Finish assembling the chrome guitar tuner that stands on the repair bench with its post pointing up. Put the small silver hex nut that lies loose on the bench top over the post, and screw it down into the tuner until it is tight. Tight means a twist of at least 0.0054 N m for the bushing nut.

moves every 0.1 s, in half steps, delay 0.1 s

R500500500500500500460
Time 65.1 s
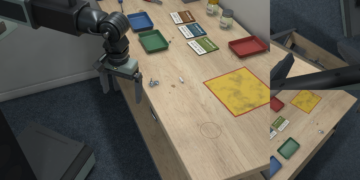C545 R479682429500600500410500544110e458615441

R508500509500494500460
R523500523500486500460
R539500542500478500500
R554500559500468500500
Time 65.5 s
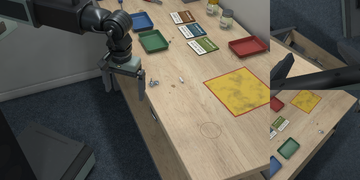C545 R482682432499600500407499537102e460615443

R561500571500462500460
R559500576500460500460
R556500578502462499500
R555500581501462497500
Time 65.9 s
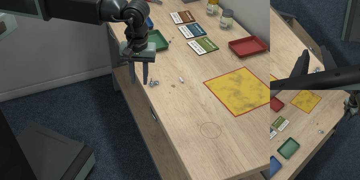C545 R495682447499600500400499510030e471615455

R555500584501460497500
R553500585502460499500
R548500585500462500500
R546500589500462500500
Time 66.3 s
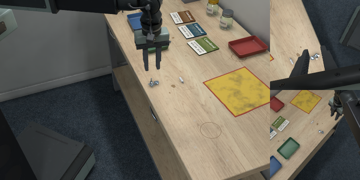C545 R506682465499600500402499481030e481615470

R544500593502460499500
R542500594502460499500
R539500593502462499500
R537500597502462499500
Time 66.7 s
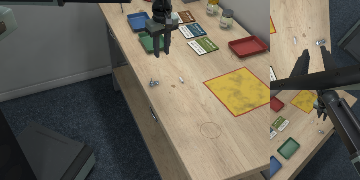C545 R516682485499600500412499453030e490615487

R533500599502462499500
R530500601500462500500
R526500603500462500500
R523500605502460499500
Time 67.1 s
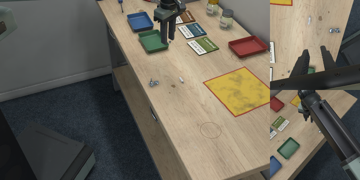C545 R523682507499600499429499429030e498615505

R521500606502460499500
R518500608502462499500
R514500610502462499500
R512500609502462499500
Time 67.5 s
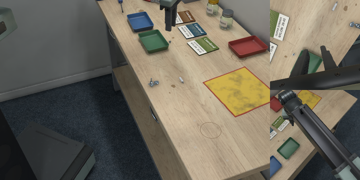C545 R527682530500600499453499412030e502615525

R507500610502460499500
R504500612502460499500
R500500598500466500500
R498500575500476500500
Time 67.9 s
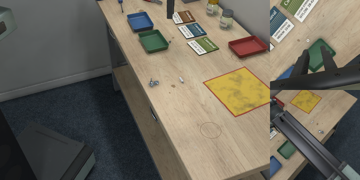C545 R529682554500600500481500402030e504615546

R499500545502486499500
hold
hold
R500500500501500502500
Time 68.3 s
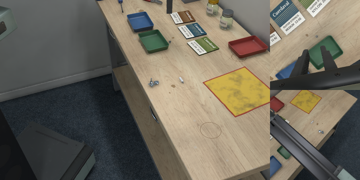C545 R529682562500600500490500401030e504615556

hold
hold
R499508498e499508498
R500522500e497522499
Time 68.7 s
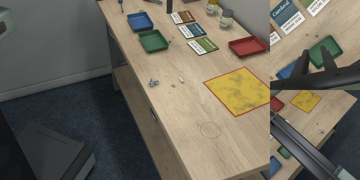C545 R528682562500600500490500401030e504615556

R500538500e497536499
R500548500e498544501
R500558500e499546498
R500556500e500544500
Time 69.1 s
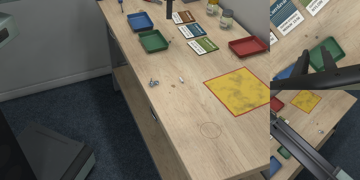C545 R528690562500600500490500401030e504622556

R500556500e500544500
R500558500e500544500
R500556500e500544500
R500558500e500544500
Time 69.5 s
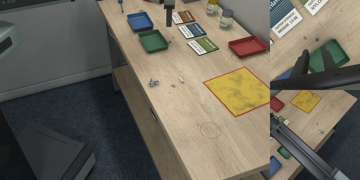C545 R528700562500600500490500401030e504632556

R500556500e499544498
R500554500e500544500
R500548500e497544499
R500534500e497536499
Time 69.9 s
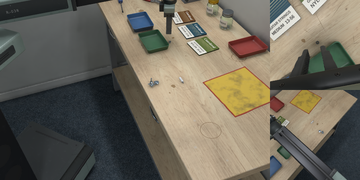C545 R528710562500600500490500401030e504642556

R500516500e497516499
hold
hold
hold
hold
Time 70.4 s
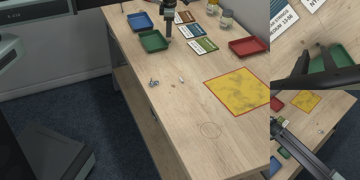C545 R528714562500600500490500401030e504647556

R508500490500500500490
R515500482
R511500484
hold
hold
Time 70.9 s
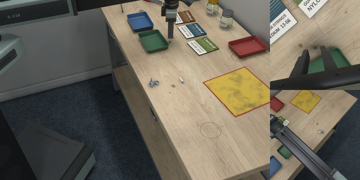C545 R531714559500600500490500401030e506646553

hold
hold
hold
hold
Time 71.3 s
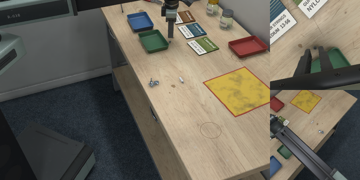C545 R530714559500600500490500401020e506646553

hold
R500504500
R500518500e498518501
R500534500e498534501
R500542500e498542501
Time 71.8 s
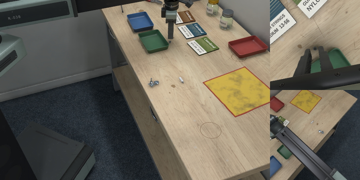C545 R530716559500600500490500401020e506648553

R500538500e500538500
R500524500e500524500
hold
hold
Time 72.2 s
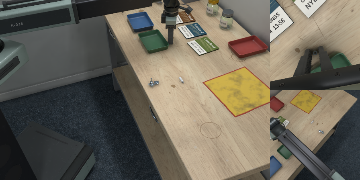C545 R531723559500600500490500401020e506656553

hold
hold
R500500500500502500500
R497500499500504500480
R497500499500504500500
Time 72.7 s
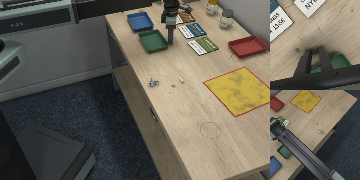C545 R530723559500600500489500401020e506656553

hold
hold
hold
hold
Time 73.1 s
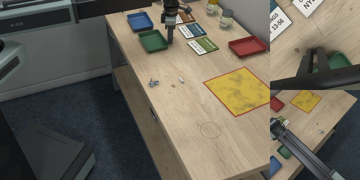C545 R530723559500600500487500401008e506656553

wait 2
R500494500
R500482500e498482501
R500466500e498468501
R500452500e498458501
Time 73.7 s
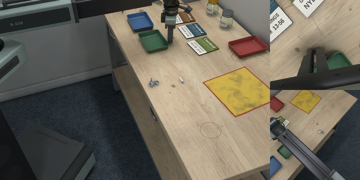C545 R530721559500600500487500401009e506654553

R500444500e498454501
R500444500e497456499
R500448500e497456499
R500462500e498462501
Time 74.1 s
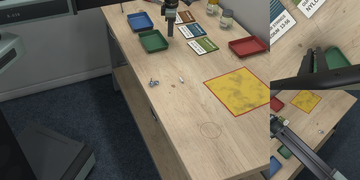C545 R530711559500600500487500401009e506644553

R500480500e498480501
hold
hold
R497500479
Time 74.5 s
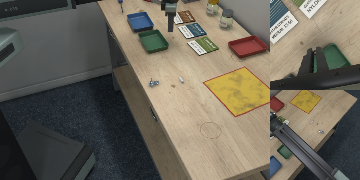C545 R530706559500600500487500401009e506639553

R492500451500502500500
R486500422500504500500
R481500405500506500500
R476500398500506500500
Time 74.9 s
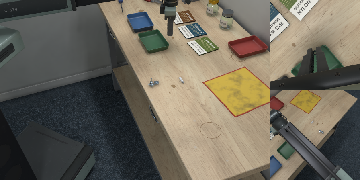C545 R529706552500600500486500401009e504639545

R474500397500506500500
R472500398498506501500
R469500400498506501500
R466500404498506501500
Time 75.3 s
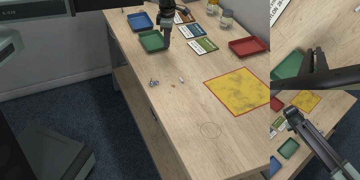C545 R523706528500600501481501402009e498639525

R464500408497506499500
R462500409497506499500
R459500411498506501500
R455500413501506502500
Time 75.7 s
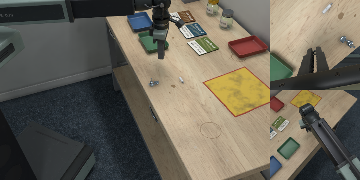C545 R515706507501600500477500403009e490639508

R455500417500506500500
R463500434498504501500
R472500454
R486500476498502501500
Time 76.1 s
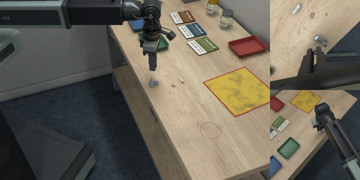C545 R506706490500600501473501404009e481639493

R495500491
hold
hold
R504500491
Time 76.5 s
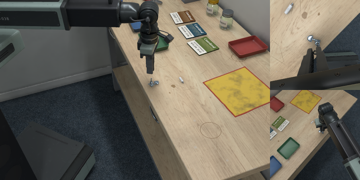C545 R504706487500600500472500404009e479639490

R506500483
R505500485
hold
hold
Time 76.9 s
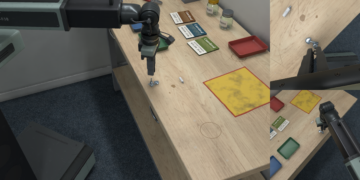C545 R505706484500600500472500404009e480639488

hold
R500504500
R501516502e498516501
R500528500e498528501
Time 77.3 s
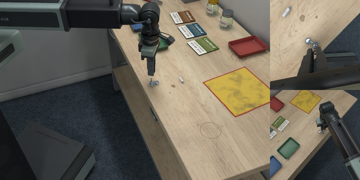C545 R505707484500600500472500404009e480640488

R498530501e498530501
R498520501e498520501
hold
hold
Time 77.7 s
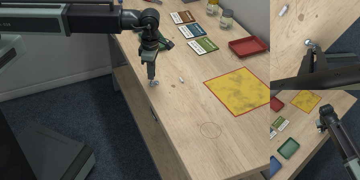C545 R505712485500600500472500404009e480645488

hold
R503498501
hold
hold
R499500498
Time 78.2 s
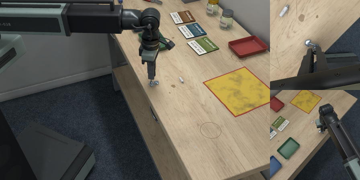C545 R505712485500600500472500404009e480645488

hold
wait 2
R501500502
hold
hold
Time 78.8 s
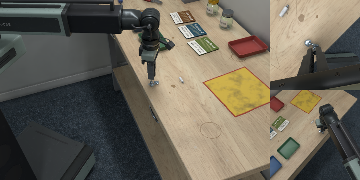C545 R505712485500600500472500404009e480645488

R497500499
hold
hold
hold
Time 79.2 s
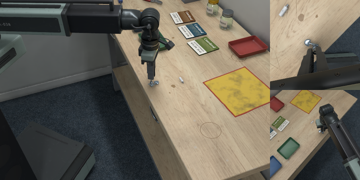C545 R505712485500600500472500404009e480645488

R500502500
R500504500
R500506500
hold
hold
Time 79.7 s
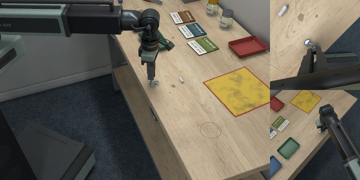C545 R505713485500600500472500404009e480646488

R500498500
hold
hold
hold
R500502500
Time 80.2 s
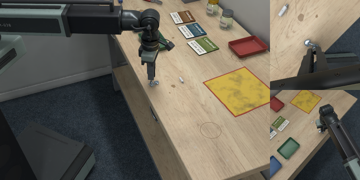C545 R505713484500600500472500404009e480646488

R500504500
hold
hold
hold
R500504500
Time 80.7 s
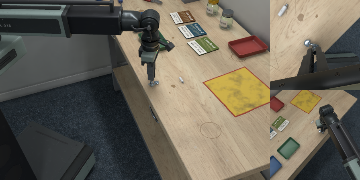C545 R505713484500600500472500404009e480646488

R500516500e500516500
R500524500e500526500
R500524500e500524500
hold
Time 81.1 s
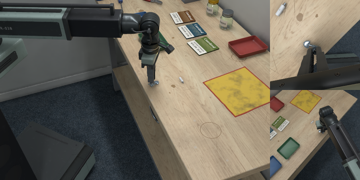C545 R505717484500600500472500404009e480649488

hold
hold
hold
hold
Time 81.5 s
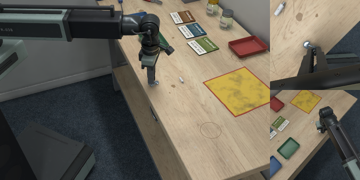C545 R505718484500600500472500404009e480651488

R500502500
R500504500
hold
hold
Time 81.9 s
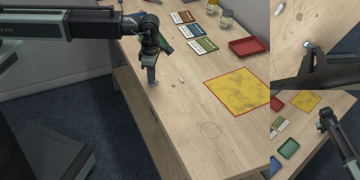C545 R505718485500600500472500404009e480651488

hold
R500502500500546500500
R500502500500592500500
R500500500500610500500
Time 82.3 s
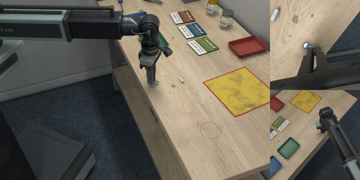C545 R505718484500600500451500413009e480651488

R501500502501606502500
R500498500501566502500
R500500500500524500500
R500500500
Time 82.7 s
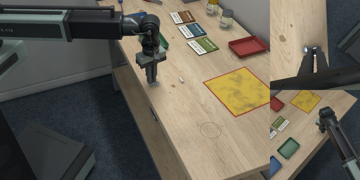C545 R505718484500600500410500456009e480651488

hold
hold
R500502500
R500504500
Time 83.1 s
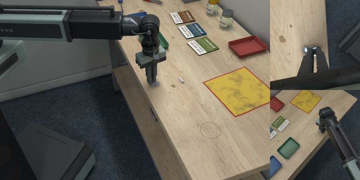C545 R505718484500600500410500456009e480651488

hold
hold
hold
R503502501500546500500
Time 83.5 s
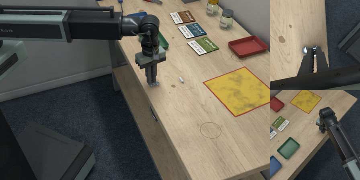C545 R505719484500600500410500456009e480652488

R503502501502592499500
R503502501502610499500
R501502502500612500500
R501502502501612502500
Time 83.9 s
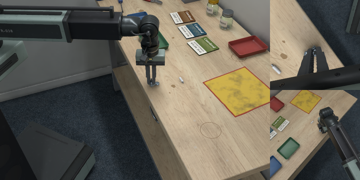C545 R505719484500600500402500518009e480652488

R503502501503606501500
R503502501502566499500
R503502501500524500500
hold
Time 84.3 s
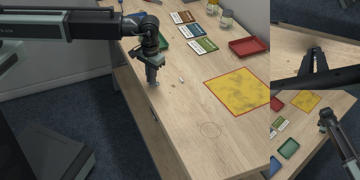C545 R505719484500600500429500571009e480652488

hold
R503502501500538500500
R503502501500578500500
R503502501502600499500
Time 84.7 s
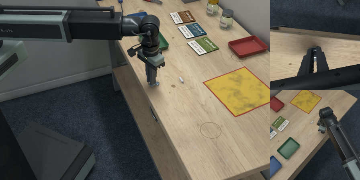C545 R505719484499600500445500583009e480652488

R503502501502608499500
R503502501500612500500
R503502501500612500500
R503502501502612499500
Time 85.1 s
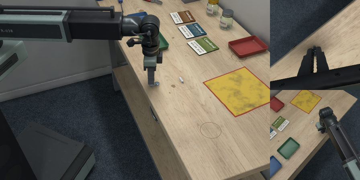C545 R505719484499600500521500598009e480652488

R503500501502612499500
R503500501500606500500
R503502501500592500500
R502502499500556500500
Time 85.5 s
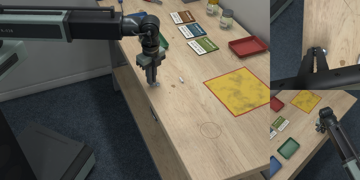C545 R505719484500600500584500554009e480652488

hold
hold
hold
R502500499500538500500
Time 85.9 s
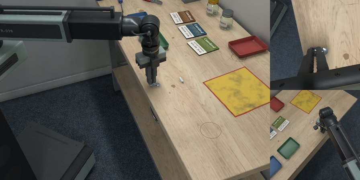C545 R505719484500600500592500540009e480652488

R502500499500578500500
R502502499500600500500
R500502500500608500500
R501500502500612500500
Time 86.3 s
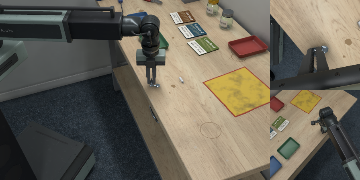C545 R505719484500600500599500484009e480652488

R500500500500612500500
R500502500500612500500
R502502499502612499500
R503500501502606499500
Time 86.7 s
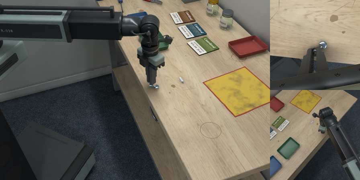C545 R505719484500600500555500417009e480652488

R503500501501592502513
R501502502500556500500
R500502500500520500500
hold
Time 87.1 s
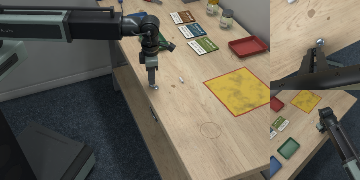C545 R505719484501600500505500400011e480652488

hold
hold
R500498500
hold
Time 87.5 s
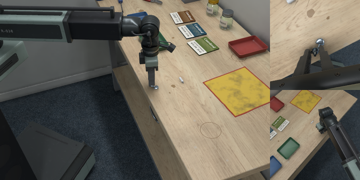C545 R505719484500600500504500400022e480652488

hold
hold
R500496500
R500492500
R500492500
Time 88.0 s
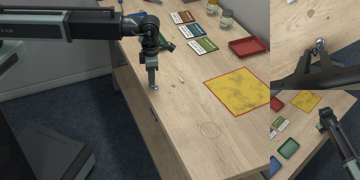C545 R505719484500600500504500400022e480652488

hold
hold
R500500500500494500500
R500500500500466500500
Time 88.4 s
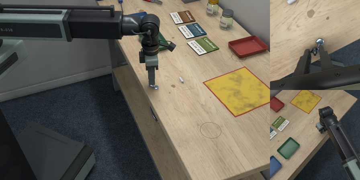C545 R505718484500600500505500400022e480651488

R500500500500432500500
R500500500500406500500
R500500500500394500500
R500500500500390500500
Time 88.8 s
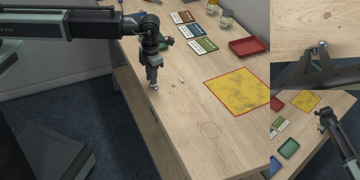C545 R505718484500600500556500417022e480651488

R500500500499388498500
R500500500499388498500
R500500500500388500500
R500500500498388501500
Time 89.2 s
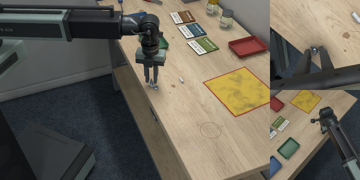C545 R505718484500600500599500486022e480651488

R500500500498388501500
R501500502500388500500
R500500500500388500500
R500500500500388500500
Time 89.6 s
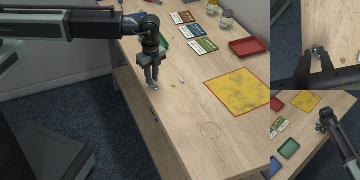C545 R505718484500600500577500564022e480651488

R500500500498388501500
R500500500498390501500
R500500500500388500500
R500500500500388500500
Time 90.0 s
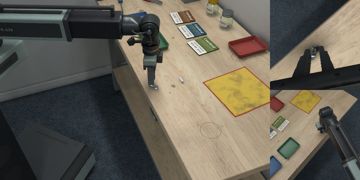C545 R505718484500600500504500600022e480651488

R500500500500388500500
R500500500498388501500
R500500500497388499500
R500500500499390498500
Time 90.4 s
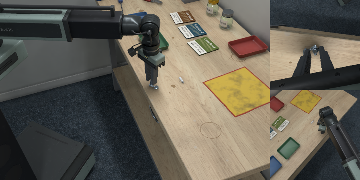C545 R505718484500600500429500570022e480651488

R500500500500388500500
R500500500500388500500
R500500500500390500500
R500500500498400501500
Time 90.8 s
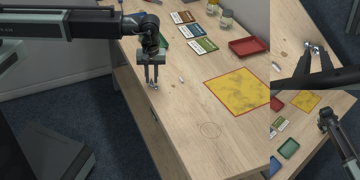C545 R505718484500600500400500494022e480651488

R500500500498416501500
R500500500500450500500
hold
R500500500499498498500
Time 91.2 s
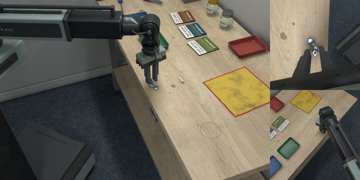C545 R505718484500600500415500447022e480651488

R501500502499500498478
R500500500500500500500
R500500500
hold
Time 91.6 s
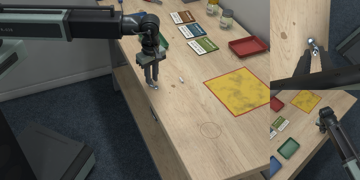C545 R505718484500600500416500446022e480651488

hold
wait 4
R500502500
hold
R500502500
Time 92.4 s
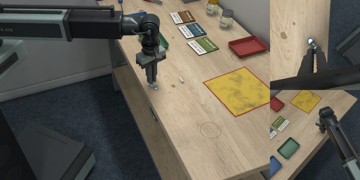C545 R505718484500600500415500447009e480651488

hold
hold
R500502500500528500500
R500502500500562500500
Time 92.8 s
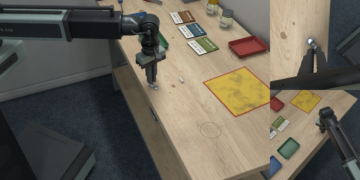C545 R505718484500600500414500449009e480651488

R500502500501588502500
R500502500501604502500
R501502502500610500500
R503502501500612500500
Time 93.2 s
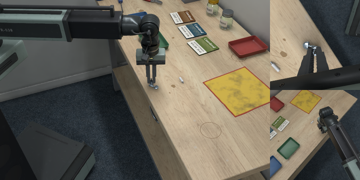C545 R505718484500600500401500513009e480651488

R503502501502614499500
R502502499502614499500
R502502499502614499500
R502500499501612502500
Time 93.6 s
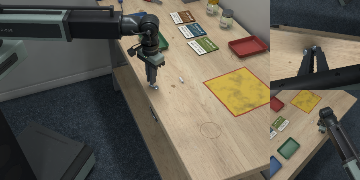C545 R505718484500600500444500583009e480651488

R502500499501612502500
R502502499500610500500
R502502499500596500500
R502500499500576500500
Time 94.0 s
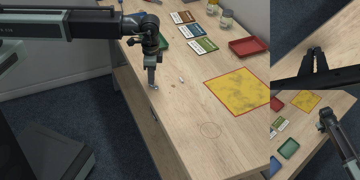C545 R505718484500600500521500598009e480651488

R502500499500544500500
R502500499500518500500
hold
hold
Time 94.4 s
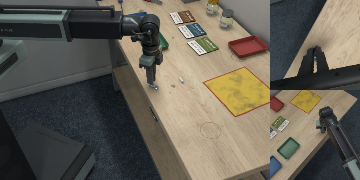C545 R505718484499600500547500589009e480651488

R502500499499528498500
R502500499499562498500
R502500499500588500500
R502500499502604499500
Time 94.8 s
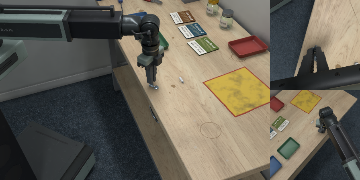C545 R505718484500600500571500571009e480651488

R502500499502610499500
R502500499500612500500
R500500500500614500500
R500500500500614500500
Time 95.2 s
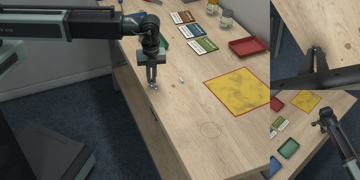C545 R505718485499600500600501497009e480651488

R500500500500614500500
R500500500500612500500
R500500500500612500500
R500500500500610500500
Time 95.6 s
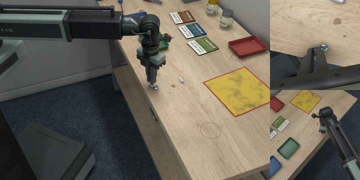C545 R505718485500600500565500424009e480651488

R500500500500596500500
R500500500500576500513
R500500500500544500500
hold
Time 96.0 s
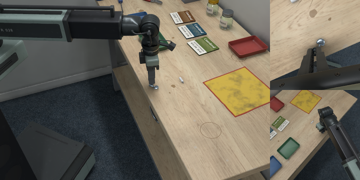C545 R505718484500600500506500400009e480651488

hold
hold
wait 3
R500498500
hold
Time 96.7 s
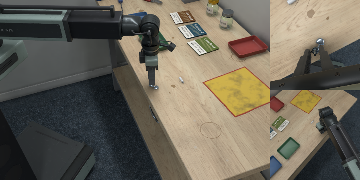C545 R505718484500600500504500400022e480651488

hold
hold
R500500500500466500500
R500500500500428500500
R500500500500404500500
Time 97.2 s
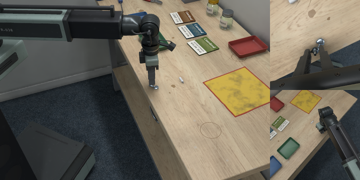C545 R505718484500600500514500401022e480651488

R500500500500394500500
R500500500500390500500
R500500500500388500500
R500500500500388500500
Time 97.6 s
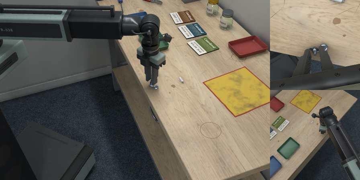C545 R505718484500600500578500438022e480651488

R500500500500388500500
R500500500499388498500
R500500500499388498500
R500500500498388501500
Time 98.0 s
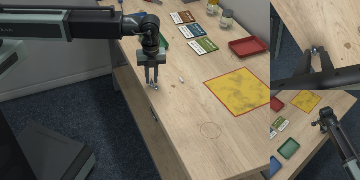C545 R505718484500600500599500517022e480651488

R500500500498388501500
R500500500500388500500
R500500500500388500500
R500500500498388501500
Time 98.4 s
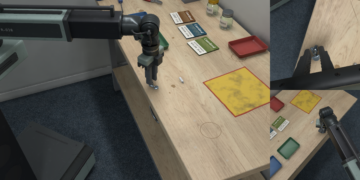C545 R505718484500600500554500584022e480651488

R500500500498388501500
R500500500500388500500
R500500500500390500500
R500500500500390500500
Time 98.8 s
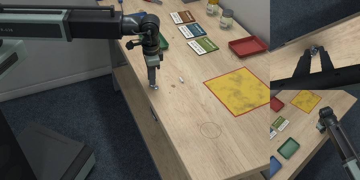C545 R505718484500600500473500596022e480651488

R500500500498388501500
R500500500497388499500
R500500500499388498500
R500500500500388500500
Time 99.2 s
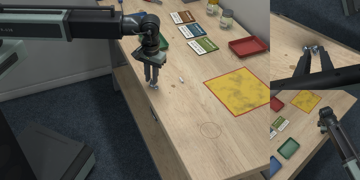C545 R505718484500600500411500545022e480651488

R500500500500390500500
R500500500500400500500
R500500500500414500500
R500500500500448500500
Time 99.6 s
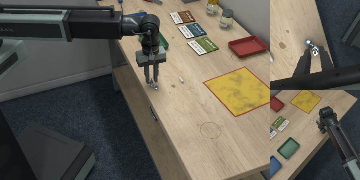C545 R505718484500600500406500467022e480651488

hold
hold
R500500500500500500478
hold
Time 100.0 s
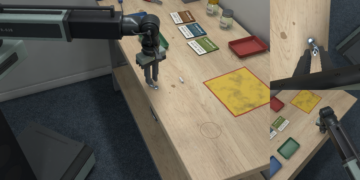C545 R505718484500600500416500446022e480651488

hold
hold
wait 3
R500502500
hold
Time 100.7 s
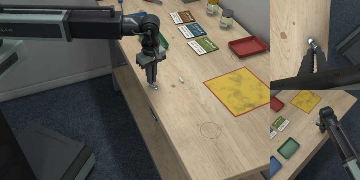C545 R505718484500600500416500446009e480651488

hold
hold
R500502500498536501500
R500502500500574500500
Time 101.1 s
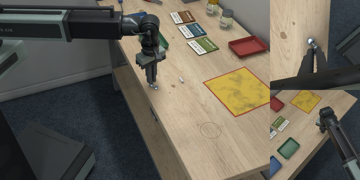C545 R505718484500600500414500449009e480651488

R501502502500598500500
R503502501500608500500
R502502499501612502500
R500502500503612501500
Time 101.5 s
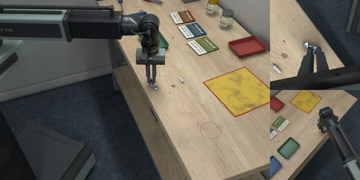C545 R505718484500600500402500519009e480651488

R500502500500614500500
R500502500500614500500
R503502501501612502500
R503502501501612502500
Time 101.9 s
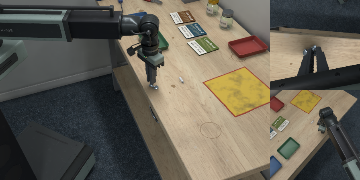C545 R505718484500600500448500586009e480651488

R503500501500614500500
R500500500502614499500
R500500500502614499500
R500500500500614500500
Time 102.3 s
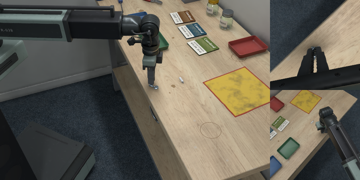C545 R505718484500600500529500596009e480651488

R500500500500612500500
R500500500500612500500
R500500500502614499500
R500500500502614499500
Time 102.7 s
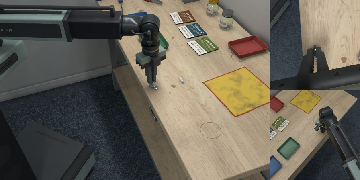C545 R505718484500600500590500543009e480651488

R500500500500614500500
R500500500500612500500
R500500500500612500500
R500500500502612499500
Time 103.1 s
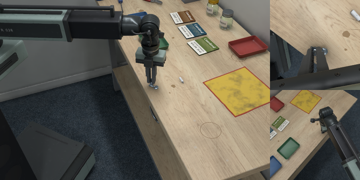C545 R505718484500600500592500461009e480651488

R500500500502612499500
R500500500500610500500
R501500502500600500500
R501500502500586500513
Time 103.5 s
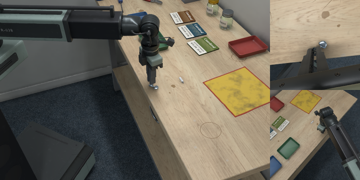C545 R505718484500600500534500406009e480651488

R500500500500552500500
R500500500500518500500
hold
hold
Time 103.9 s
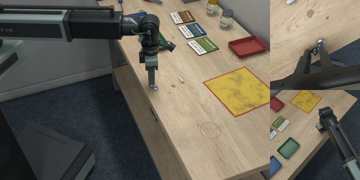C545 R505718485500600500503500400022e480651488

hold
hold
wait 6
R500498500500464500500
R500498500500428500500
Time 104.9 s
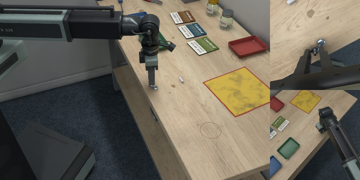C545 R505718485500600500506500400022e480651488

R500500500500406500500
R500500500500394500500
R500500500500388500500
R500500500500388500500
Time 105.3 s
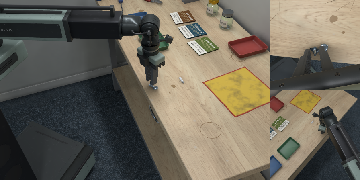C545 R505718485500600500571500430022e480651488

R500500500498388501500
R500500500498388501500
R500500500500390500500
R500500500500390500500
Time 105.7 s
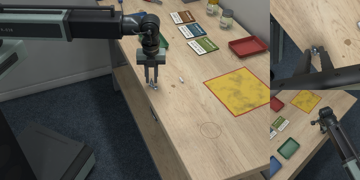C545 R505718485500600500600500506022e480651488

R500500500500388500500
R500500500500388500500
R500500500500388500500
R500500500500388500500
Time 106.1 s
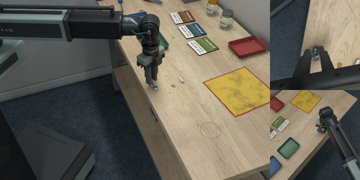C545 R505718484500600500563500578022e480651488

R500500500498388501500
R500500500498388501500
R500500500500388500500
R500500500500388500500
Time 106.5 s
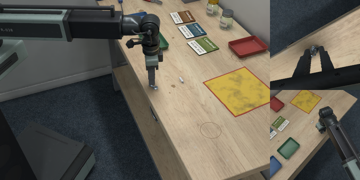C545 R505718485500600500484500599022e480651488

R500500500499388498500
R500500500499388498500
R500500500498388501500
R500500500498388501500
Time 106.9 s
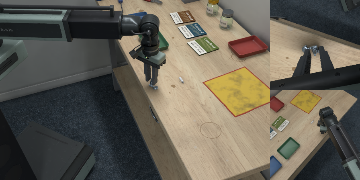C545 R505718484500600500416500554022e480651488

R500500500500390500500
R500500500500392500500
R500500500500400500500
R500500500500414500500
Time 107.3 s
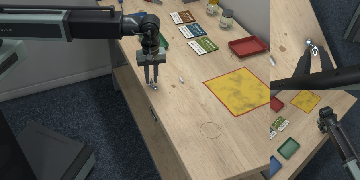C545 R505718484500600500403500476022e480651488

R500500500499448498500
hold
R500500500500498500500
R500500500500500500478
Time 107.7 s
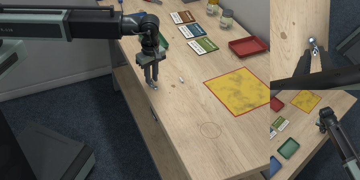C545 R505718484500600500415500447022e480651488

hold
hold
hold
hold
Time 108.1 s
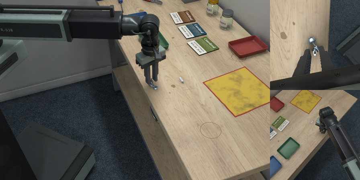C545 R505718484500600500415500447020e480651488

hold
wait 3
R500502500
hold
hold
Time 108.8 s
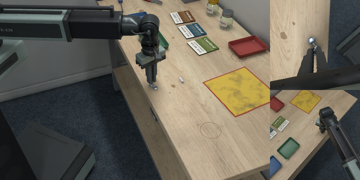C545 R505718484501600500415501447009e480651488

hold
R500502500501536502500
R500502500501574502500
R502502499501596502500
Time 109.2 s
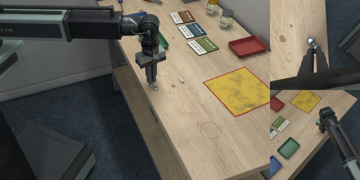C545 R505718484500600500407500463009e480651488

R502502499500606500500
R502502499500612500500
R500502500500612500500
R500502500501612502500
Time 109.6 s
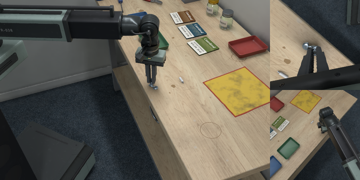C545 R505718484500600500408500540009e480651488

R502502499501612502500
R502502499501614502500
R502502499500614500500
R502500499500614500500
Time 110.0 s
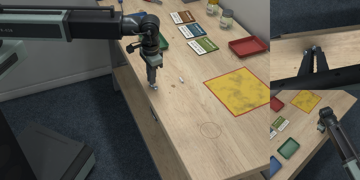C545 R505718484500600500468500595009e480651488

R502500499500612500500
R502500499500612500500
R500500500500614500500
R500500500502614499500
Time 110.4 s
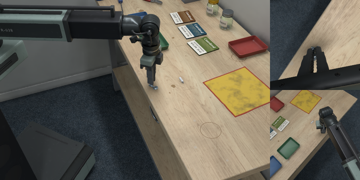C545 R505718484499600500548500587009e480651488

R502500499502612499500
R502500499500612500500
R502500499500614500500
R500500500500614500500
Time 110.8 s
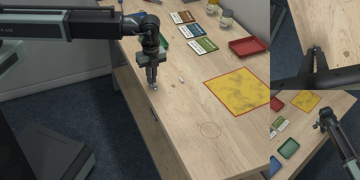C545 R505718484500600500594500533009e480651488

R500500500500612500500
R500500500500612500500
R500500500500612500500
R500500500500612500500
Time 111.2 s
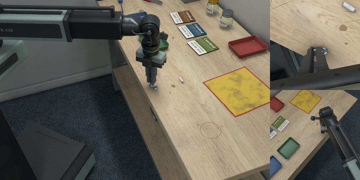C545 R505718484500600500582500442009e480651488

R500500500500610500500
R500500500500600500500
R500500500500586500513
R500500500500552500500
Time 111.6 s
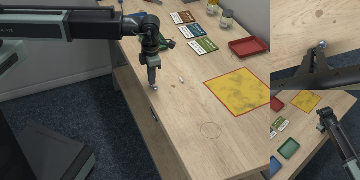C545 R505718484500600500518500402009e480651488

hold
hold
hold
hold
hold
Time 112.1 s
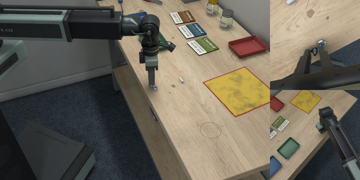C545 R505718484500600500503500400022e480651488

hold
hold
hold
R500498500
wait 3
R500500500500464500500
R500500500500428500500
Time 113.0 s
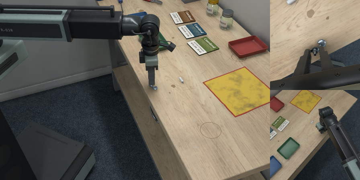C545 R505718484500600500504500400022e480651488

R500500500500406500500
R500500500500394500500
R500500500499388498500
R500500500499388498500
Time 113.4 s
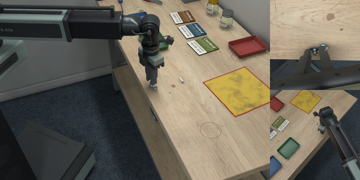C545 R505718484500600500563500423022e480651488

R500500500498388501500
R500500500498388501500
R500500500500388500500
R500500500500388500500
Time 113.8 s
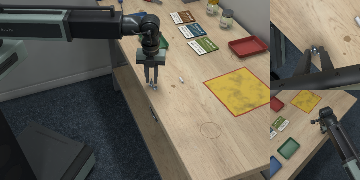C545 R505718484500600500600500496022e480651488

R500500500500390500500
R500500500500390500500
R500500500498388501500
R500500500498388501500
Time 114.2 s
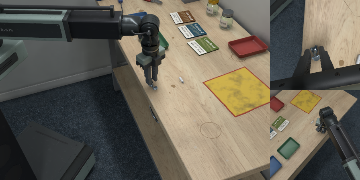C545 R505718484500600500571500571022e480651488

R500500500500388500500
R500500500500388500500
R500500500498388501500
R500500500498388501500
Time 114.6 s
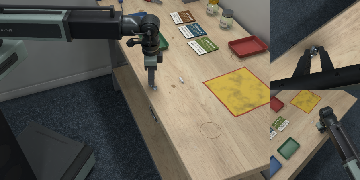C545 R505718484500600500495500600022e480651488

R500500500500388500500
R500500500500388500500
R500500500500388500500
R500500500499388498500
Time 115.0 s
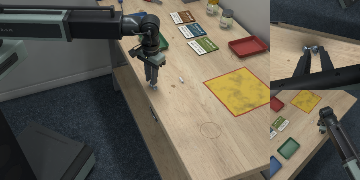C545 R505718484500600500422500563022e480651488

R500500500499388498500
R500500500498390501500
R500500500498400501500
R500500500500416500500
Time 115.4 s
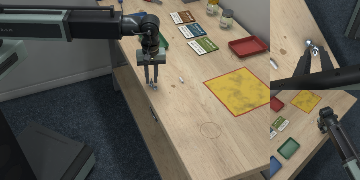C545 R505718484500600500401500485022e480651488

R500500500500450500500
R500500500500482500500
hold
R500500500500500500478
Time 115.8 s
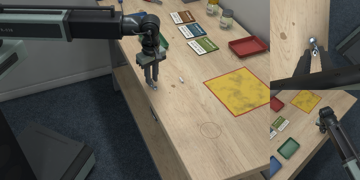C545 R505718484500600500415500447022e480651488

hold
hold
hold
hold
hold
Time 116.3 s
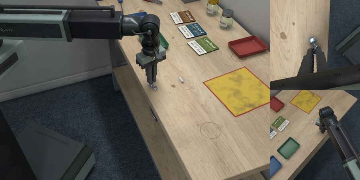C545 R505718484500600500415500447009e480651488

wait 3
R500502500
hold
hold
R501502502500500500500
hold
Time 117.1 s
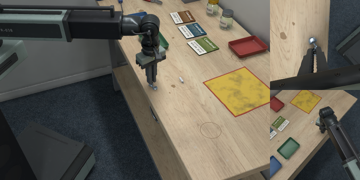C545 R505718484500600500415500447009e480651488

hold
R500502500500536500500
R500502500500572500500
R501502502500596500500
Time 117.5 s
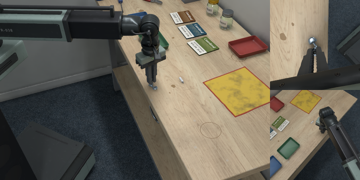C545 R505718484500600500410500456009e480651488

R501502502501608502500
R503502501503612501500
R502502499502612499500
R501502502500612500500
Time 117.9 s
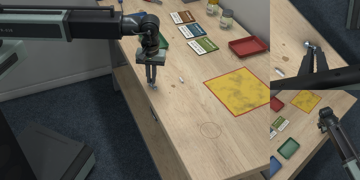C545 R505718484500600500404500529009e480651488

R503502501500614500500
R503500501501614502500
R502500499502612499500
R502500499502612499500
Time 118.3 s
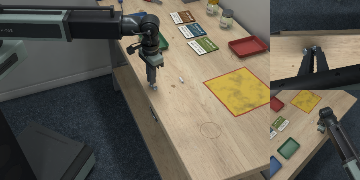C545 R505718484500600500458500591009e480651488

R502500499502614499500
R502500499500614500500
R502500499500614500500
R500500500500614500500
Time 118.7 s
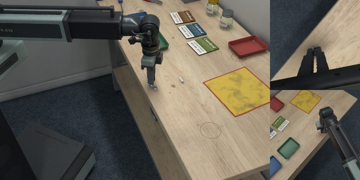C545 R505718484500600500539500592009e480651488

R500500500500612500500
R500500500500612500500
R500500500502614499500
R500500500502614499500
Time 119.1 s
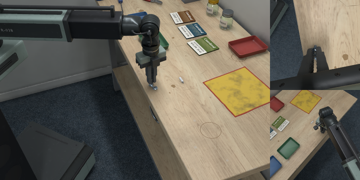C545 R505718484500600500590500543009e480651488

R500500500500612500500
R500500500500612500500
R500500500500612500500
R500500500500612500500
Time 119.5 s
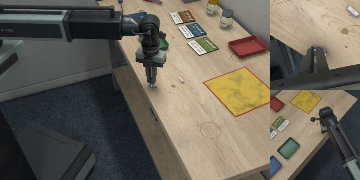C545 R505718484500600500588500452009e480651488

R500500500500610500500
R500500500500602500500
R500500500500584500513
R500500500500550500500
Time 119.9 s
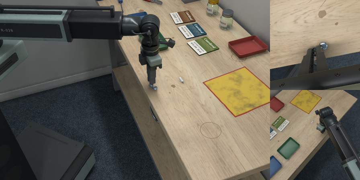C545 R505718484500600500526500403009e480651488

R500500500500518500500
hold
hold
hold
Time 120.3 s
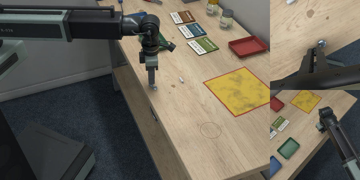C545 R505718484500600500503500400009e480651488

hold
hold
hold
hold
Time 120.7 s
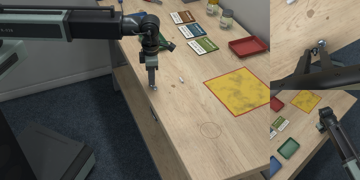C545 R505718484500600500504500400022e480651488

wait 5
R500498500500466500500
R500498500500428500500
R500500500500404500500
R500500500500394500500
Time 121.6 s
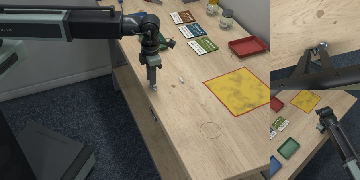C545 R505718484500600500538500407022e480651488

R500500500500390500500
R500500500500388500500
R500500500500388500500
R500500500500388500500
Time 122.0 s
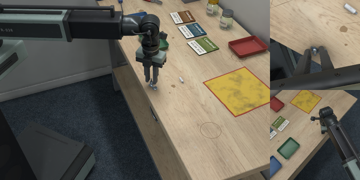C545 R505718484500600500594500465022e480651488

R500500500500388500500
R500500500500388500500
R500500500500388500500
R500500500498388501500
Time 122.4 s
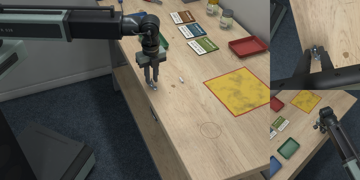C545 R505718484500600500589500546022e480651488

R500500500498388501500
R500500500500388500500
R500500500500388500500
R500500500500388500500
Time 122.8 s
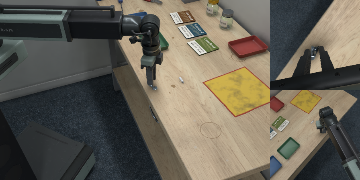C545 R505718484500600500525500597022e480651488

R501500502500388500500
R500500500500390500500
R500500500499390498500
R500500500499388498500
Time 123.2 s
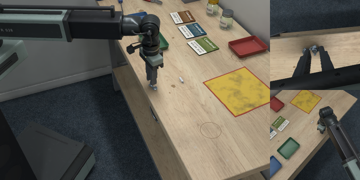C545 R505718484500600500446500584022e480651488

R500500500498388501500
R500500500498388501500
R500500500500388500500
R500500500500390500500
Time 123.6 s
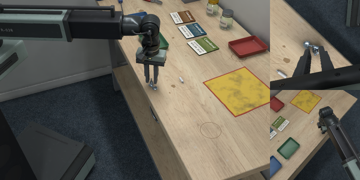C545 R505718484500600500401500516022e480651488

R500500500499400498500
R500500500499414498500
R500500500500448500500
hold
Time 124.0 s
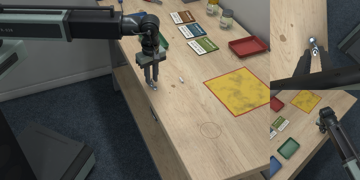C545 R505718484500600500414500449022e480651488

hold
R498500501500500500478
hold
R500500500
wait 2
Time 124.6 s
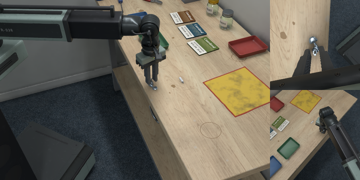C545 R505718484500600500415500447022e480651488

hold
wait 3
R500502500
hold
hold
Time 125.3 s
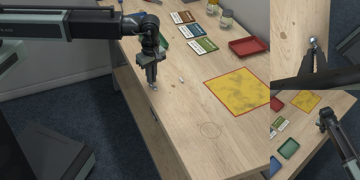C545 R505718484500600500415500447009e480651488

hold
R500502500500536500500
R500502500500574500500
R500502500500596500500
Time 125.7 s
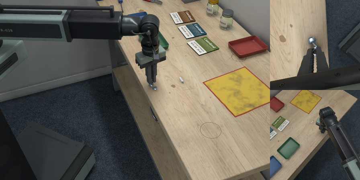C545 R505718484501600500407501463009e480651488

R502502499501606502500
R502502499501612502500
R500502500501614502500
R500502500500614500500
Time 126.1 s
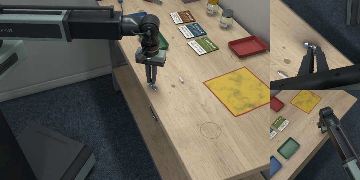C545 R505718484500600500408500539009e480651488

R500502500500612500500
R500502500501612502500
R500502500501614502500
R502500499501614502500
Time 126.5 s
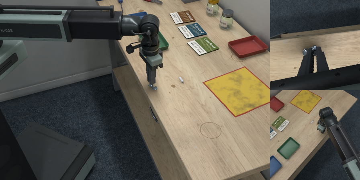C545 R505718484500600500467500595009e480651488

R500500500500612500500
R500500500502612499500
R500500500502614499500
R500500500500614500500
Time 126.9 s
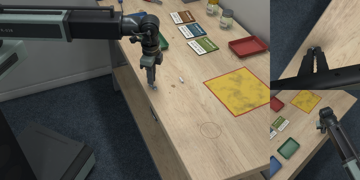C545 R505718484500600500539500592009e480651488

R501500502500614500500
R500500500500612500500
R500500500502612499500
R500500500502614499500
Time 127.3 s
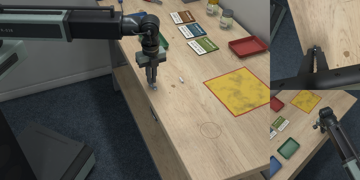C545 R505718484500600500597500523009e480651488

R500500500500614500500
R500500500501614502500
R500500500500612500500
R500500500500612500500
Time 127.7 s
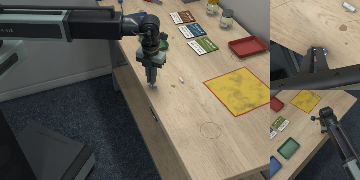C545 R505718484500600500582500443009e480651488

R501500502500610500500
R500500500500602500500
R500500500500586500513
R500500500500550500500
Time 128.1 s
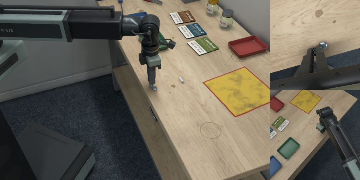C545 R505718484500600500518500402009e480651488

R500500500500518500500
hold
hold
hold
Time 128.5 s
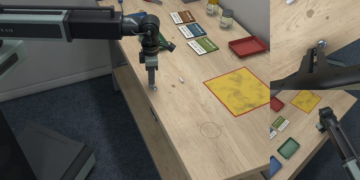C545 R505718484500600500503500400022e480651488

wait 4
R500498500
hold
hold
hold
R500500500500464500500
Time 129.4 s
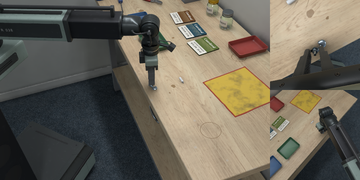C545 R505718484500600500503500400022e480651488

R500500500500426500500
R500500500500404500500
R500500500500394500500
R500500500500390500500
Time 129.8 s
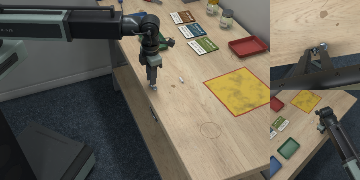C545 R505718484500600500547500412022e480651488

R500500500500388500500
R500500500500388500500
R500500500500388500500
R500500500500390500500
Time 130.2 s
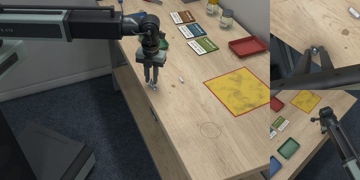C545 R505718484500600500597500475022e480651488

R500500500500390500500
R500500500500388500500
R500500500500388500500
R500500500500388500500
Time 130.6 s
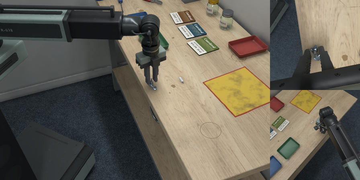C545 R505718484500600500584500555022e480651488

R500500500497388499500
R500500500497388499500
R501500502500388500500
R500500500500388500500
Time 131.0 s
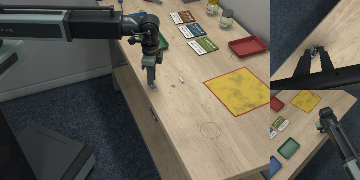C545 R505718484500600500515500599022e480651488

R500500500498388501500
R500500500498388501500
R500500500500388500500
R500500500500388500500
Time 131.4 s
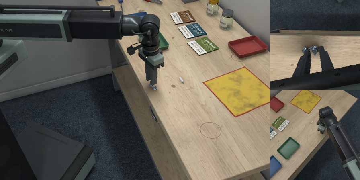C545 R505718484500600500437500578022e480651488

R500500500500388500500
R500500500500390500500
R500500500499390498500
R500500500499400498500
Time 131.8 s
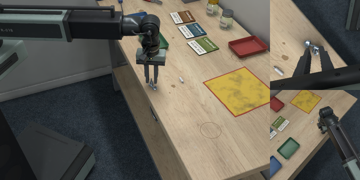C545 R505718484500600500400500505022e480651488

R500500500498416501500
R500500500498450501500
R500500500500482500500
R500500500
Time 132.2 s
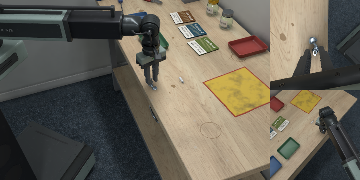C545 R505718484500600500414500448022e480651488

R500500500500500500478
hold
hold
hold
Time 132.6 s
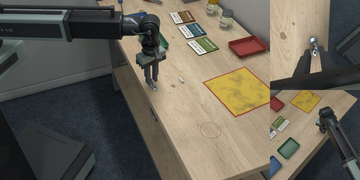C545 R505718484500600500415500447022e480651488

hold
hold
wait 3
R500502500
hold
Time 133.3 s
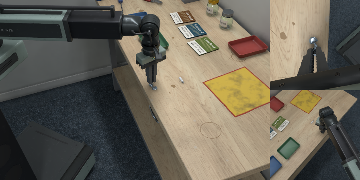C545 R505718484500600500415500447009e480651488

hold
R500502500500500500500
hold
hold
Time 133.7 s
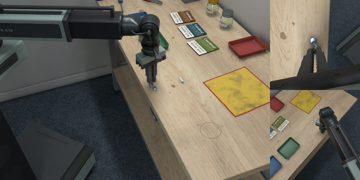C545 R505718484500600500415500447009e480651488

R500502500500530500500
R502502499500562500500
R502502499501586502500
R500502500501602502500
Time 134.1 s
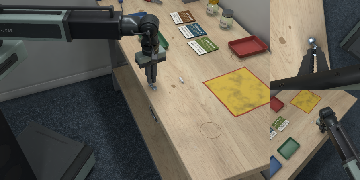C545 R505718484501600500406501467009e480651488

R500502500500612500500
R500502500500614500500
R502502499501612502500
R502502499501612502500
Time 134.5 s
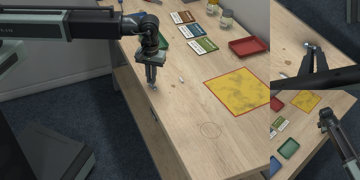C545 R505718484500600500410501544009e480651488

R502500499500614500500
R502500499500614500500
R502500499502614499500
R502500499502610499500
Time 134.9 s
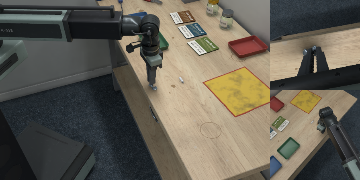C545 R505718484500600500472500596009e480651488

R502500499500596500500
R502500499500576500500
R502500499500544500500
hold
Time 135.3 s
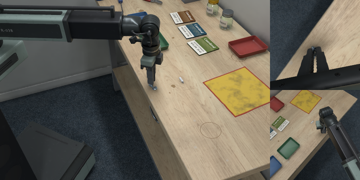C545 R505718484500600500541500591009e480651488

hold
hold
R500502500
hold
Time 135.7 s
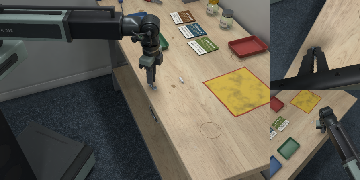C545 R505718484500600500547500588009e480651488

hold
hold
hold
R502502499500530500500
R502502499500562500500
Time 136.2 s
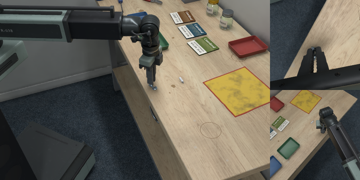C545 R505719484500600500547500588009e480652488

R502502499500586500500
R502502499500604500500
R502502499500612500500
R500502500500612500500
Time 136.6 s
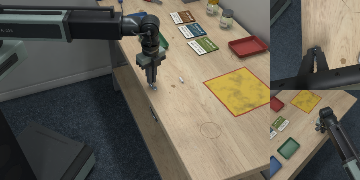C545 R505719484500600500588500547009e480652488

R500502500500612500500
R500502500500614500500
R502502499500614500500
R502500499500612500500
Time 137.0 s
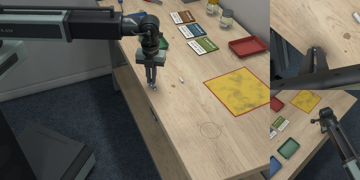C545 R505719484500600500594500466009e480652488

R500500500502612499500
R500500500502610499500
R500500500500596500500
R500500500501576502513
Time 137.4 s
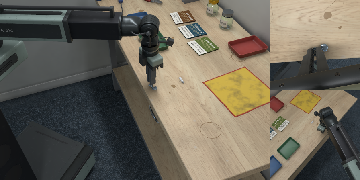C545 R505719484501600500539500408009e480652488

R500500500501544502500
R500500500500516500500
hold
hold
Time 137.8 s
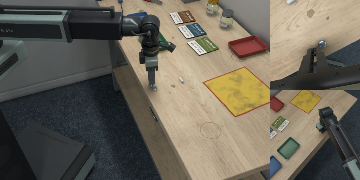C545 R505719484500600500504500400022e480652488

R500500500
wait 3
R500498500
hold
R500498500
hold
hold
R500498500500464500500
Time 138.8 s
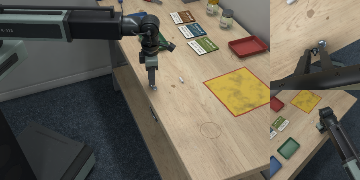C545 R505718484500600500504500400022e480651488

R500498500500428500500
R500500500500406500500
R500500500500394500500
R500500500498388501500
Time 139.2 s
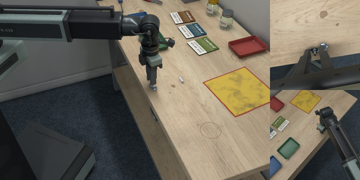C545 R505718484500600500546500411022e480651488

R500500500498388501500
R500500500500388500500
R500500500500388500500
R500500500500388500500
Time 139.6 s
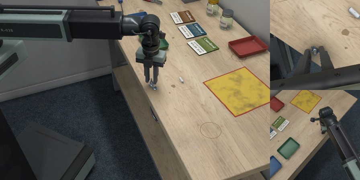C545 R505718484500600500597500475022e480651488

R501500502500388500500
R500500500500388500500
R500500500500390500500
R500500500500388500500
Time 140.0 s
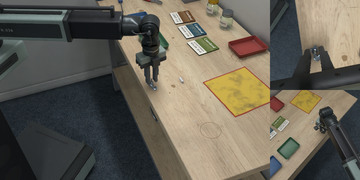C545 R505718484500600500583500555022e480651488

R500500500498388501500
R500500500498388501500
R500500500500388500500
R500500500500388500500
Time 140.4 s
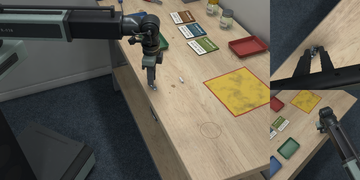C545 R505718484500600500515500599022e480651488

R500500500500390500500
R500500500500390500500
R500500500499388498500
R500500500499388498500
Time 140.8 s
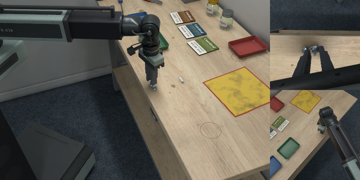C545 R505718484500600500437499578022e480651488

R500500500498388501500
R500500500498388501500
R500500500500390500500
R500500500500400500500
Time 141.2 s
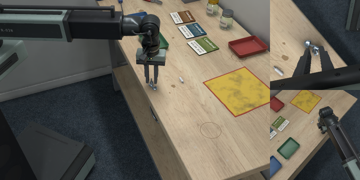C545 R505718484500600500400500505022e480651488

R500500500499416498500
R500500500499450498500
R500500500500482500500
hold
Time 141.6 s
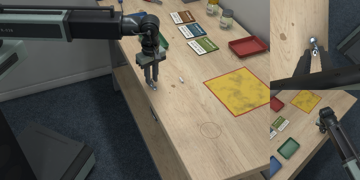C545 R505718484500600500415500448022e480651488

R500500500500500500478
hold
hold
hold
hold
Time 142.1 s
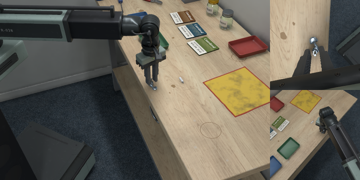C545 R505718484500600500415500447021e480651488

hold
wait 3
R500502500
hold
hold
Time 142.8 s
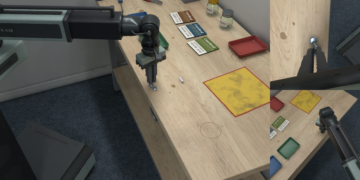C545 R505718484500600500415500447009e480651488

hold
R500502500500546500500
R500502500500590500500
R500502500501608502500
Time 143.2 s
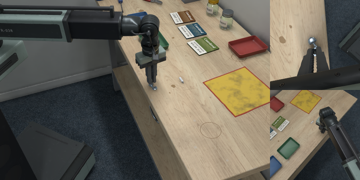C545 R505718484501600500406500467009e480651488

R500502500501612502500
R501502502500614500500
R501502502500614500500
R500502500501612502500
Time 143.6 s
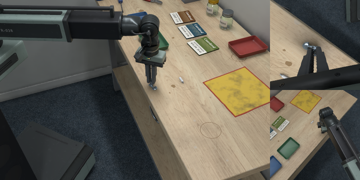C545 R505718484500600499412501547009e480652488

R500502500503612501500
R503500501502612499500
R503500501500604500500
R502500499500566500500
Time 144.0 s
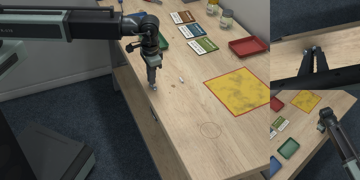C545 R505718484500600500474500597009e480652488

hold
R500500500500504500500
hold
R500500500500500500513
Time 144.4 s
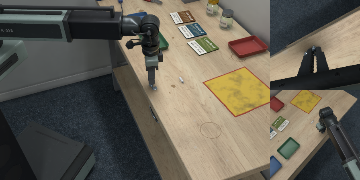C545 R505719484500600500493500600009e480652488

hold
hold
hold
hold
hold
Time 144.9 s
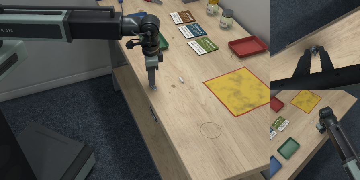C545 R505719484500600500493500600022e480652488

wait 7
R500498500
hold
hold
hold
hold
R500500500500466500500
R500500500500428500500
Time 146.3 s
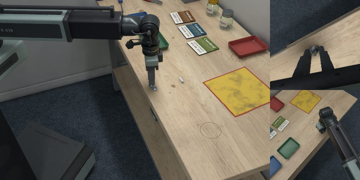C545 R505718484500600500493500600022e480651488

R500500500500406500500
R500500500500396500500
R500500500500400500500
R500500500498416501500
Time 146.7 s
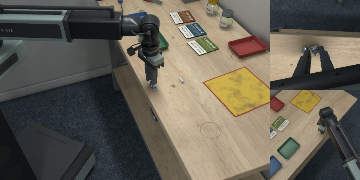C545 R505718484500600500435500576022e480651488

R500500500497450499500
hold
R500500500500498500500
R500500500500500500478
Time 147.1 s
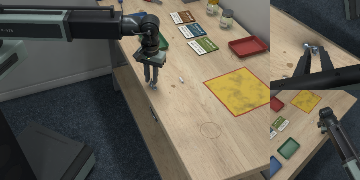C545 R505718484500600499410500544022e480651489

hold
hold
hold
hold
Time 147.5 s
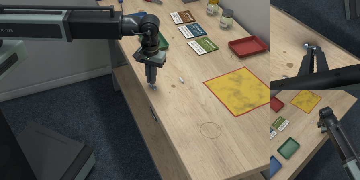C545 R505718484500600499410500544009e480651488

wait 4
R500502500
hold
hold
R503502501
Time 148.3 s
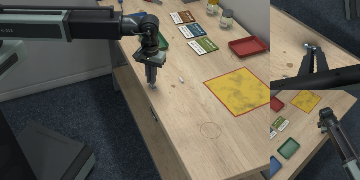C545 R505718484500600499410501544009e480652488

hold
hold
R500502500502530499500
R500502500502558499500
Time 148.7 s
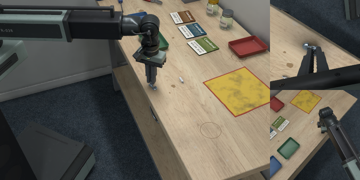C545 R505718484500600499411500546009e480652489

R502502499501570502500
R503502501501566502500
R503502501500542500500
hold
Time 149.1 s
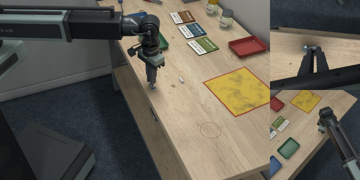C545 R505718484500600500442500581009e480652488

R500502500500504500500
hold
hold
R502500499500500500513
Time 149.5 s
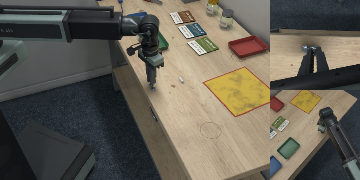C545 R505719484500600500444500583009e480652488

hold
hold
hold
hold
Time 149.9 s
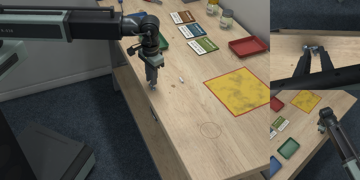C545 R505719484500600500444500583022e480652488

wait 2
R500496500
R500484500e503484501
R500468500e503468501
R498454501e503458501
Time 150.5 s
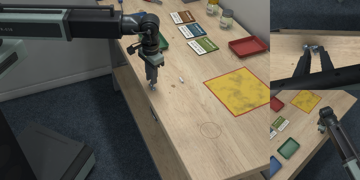C545 R505716484500600500444500583022e480650488

R498444501e503454501
R501442502e503454501
R501442502e504456500
R500442500e502456499
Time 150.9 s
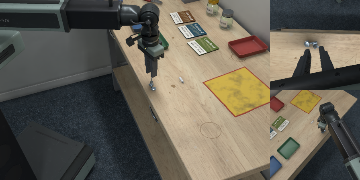C545 R505706485500600500444500583022e480641488

R500444500e502456499
R500452500e503456498
R500468500e502468499
hold
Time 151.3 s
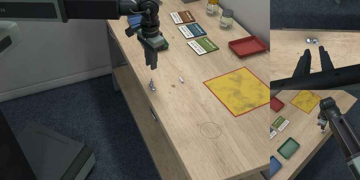C545 R505697485500600500444500583022e480631488

hold
hold
hold
hold
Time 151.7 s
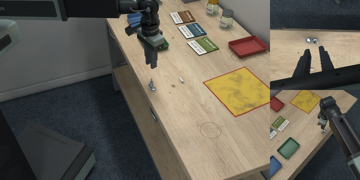C545 R505696484500600500444500583022e480629488

hold
hold
hold
hold
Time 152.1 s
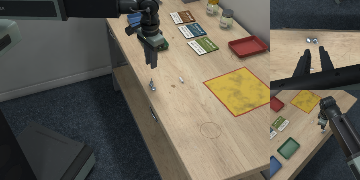C545 R505696484500600500444500583022e480629488

hold
hold
hold
hold
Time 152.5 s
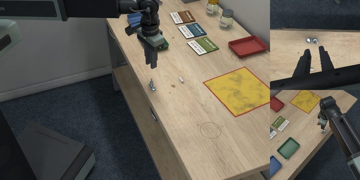C545 R505696484500600500444500583022e480629488

done
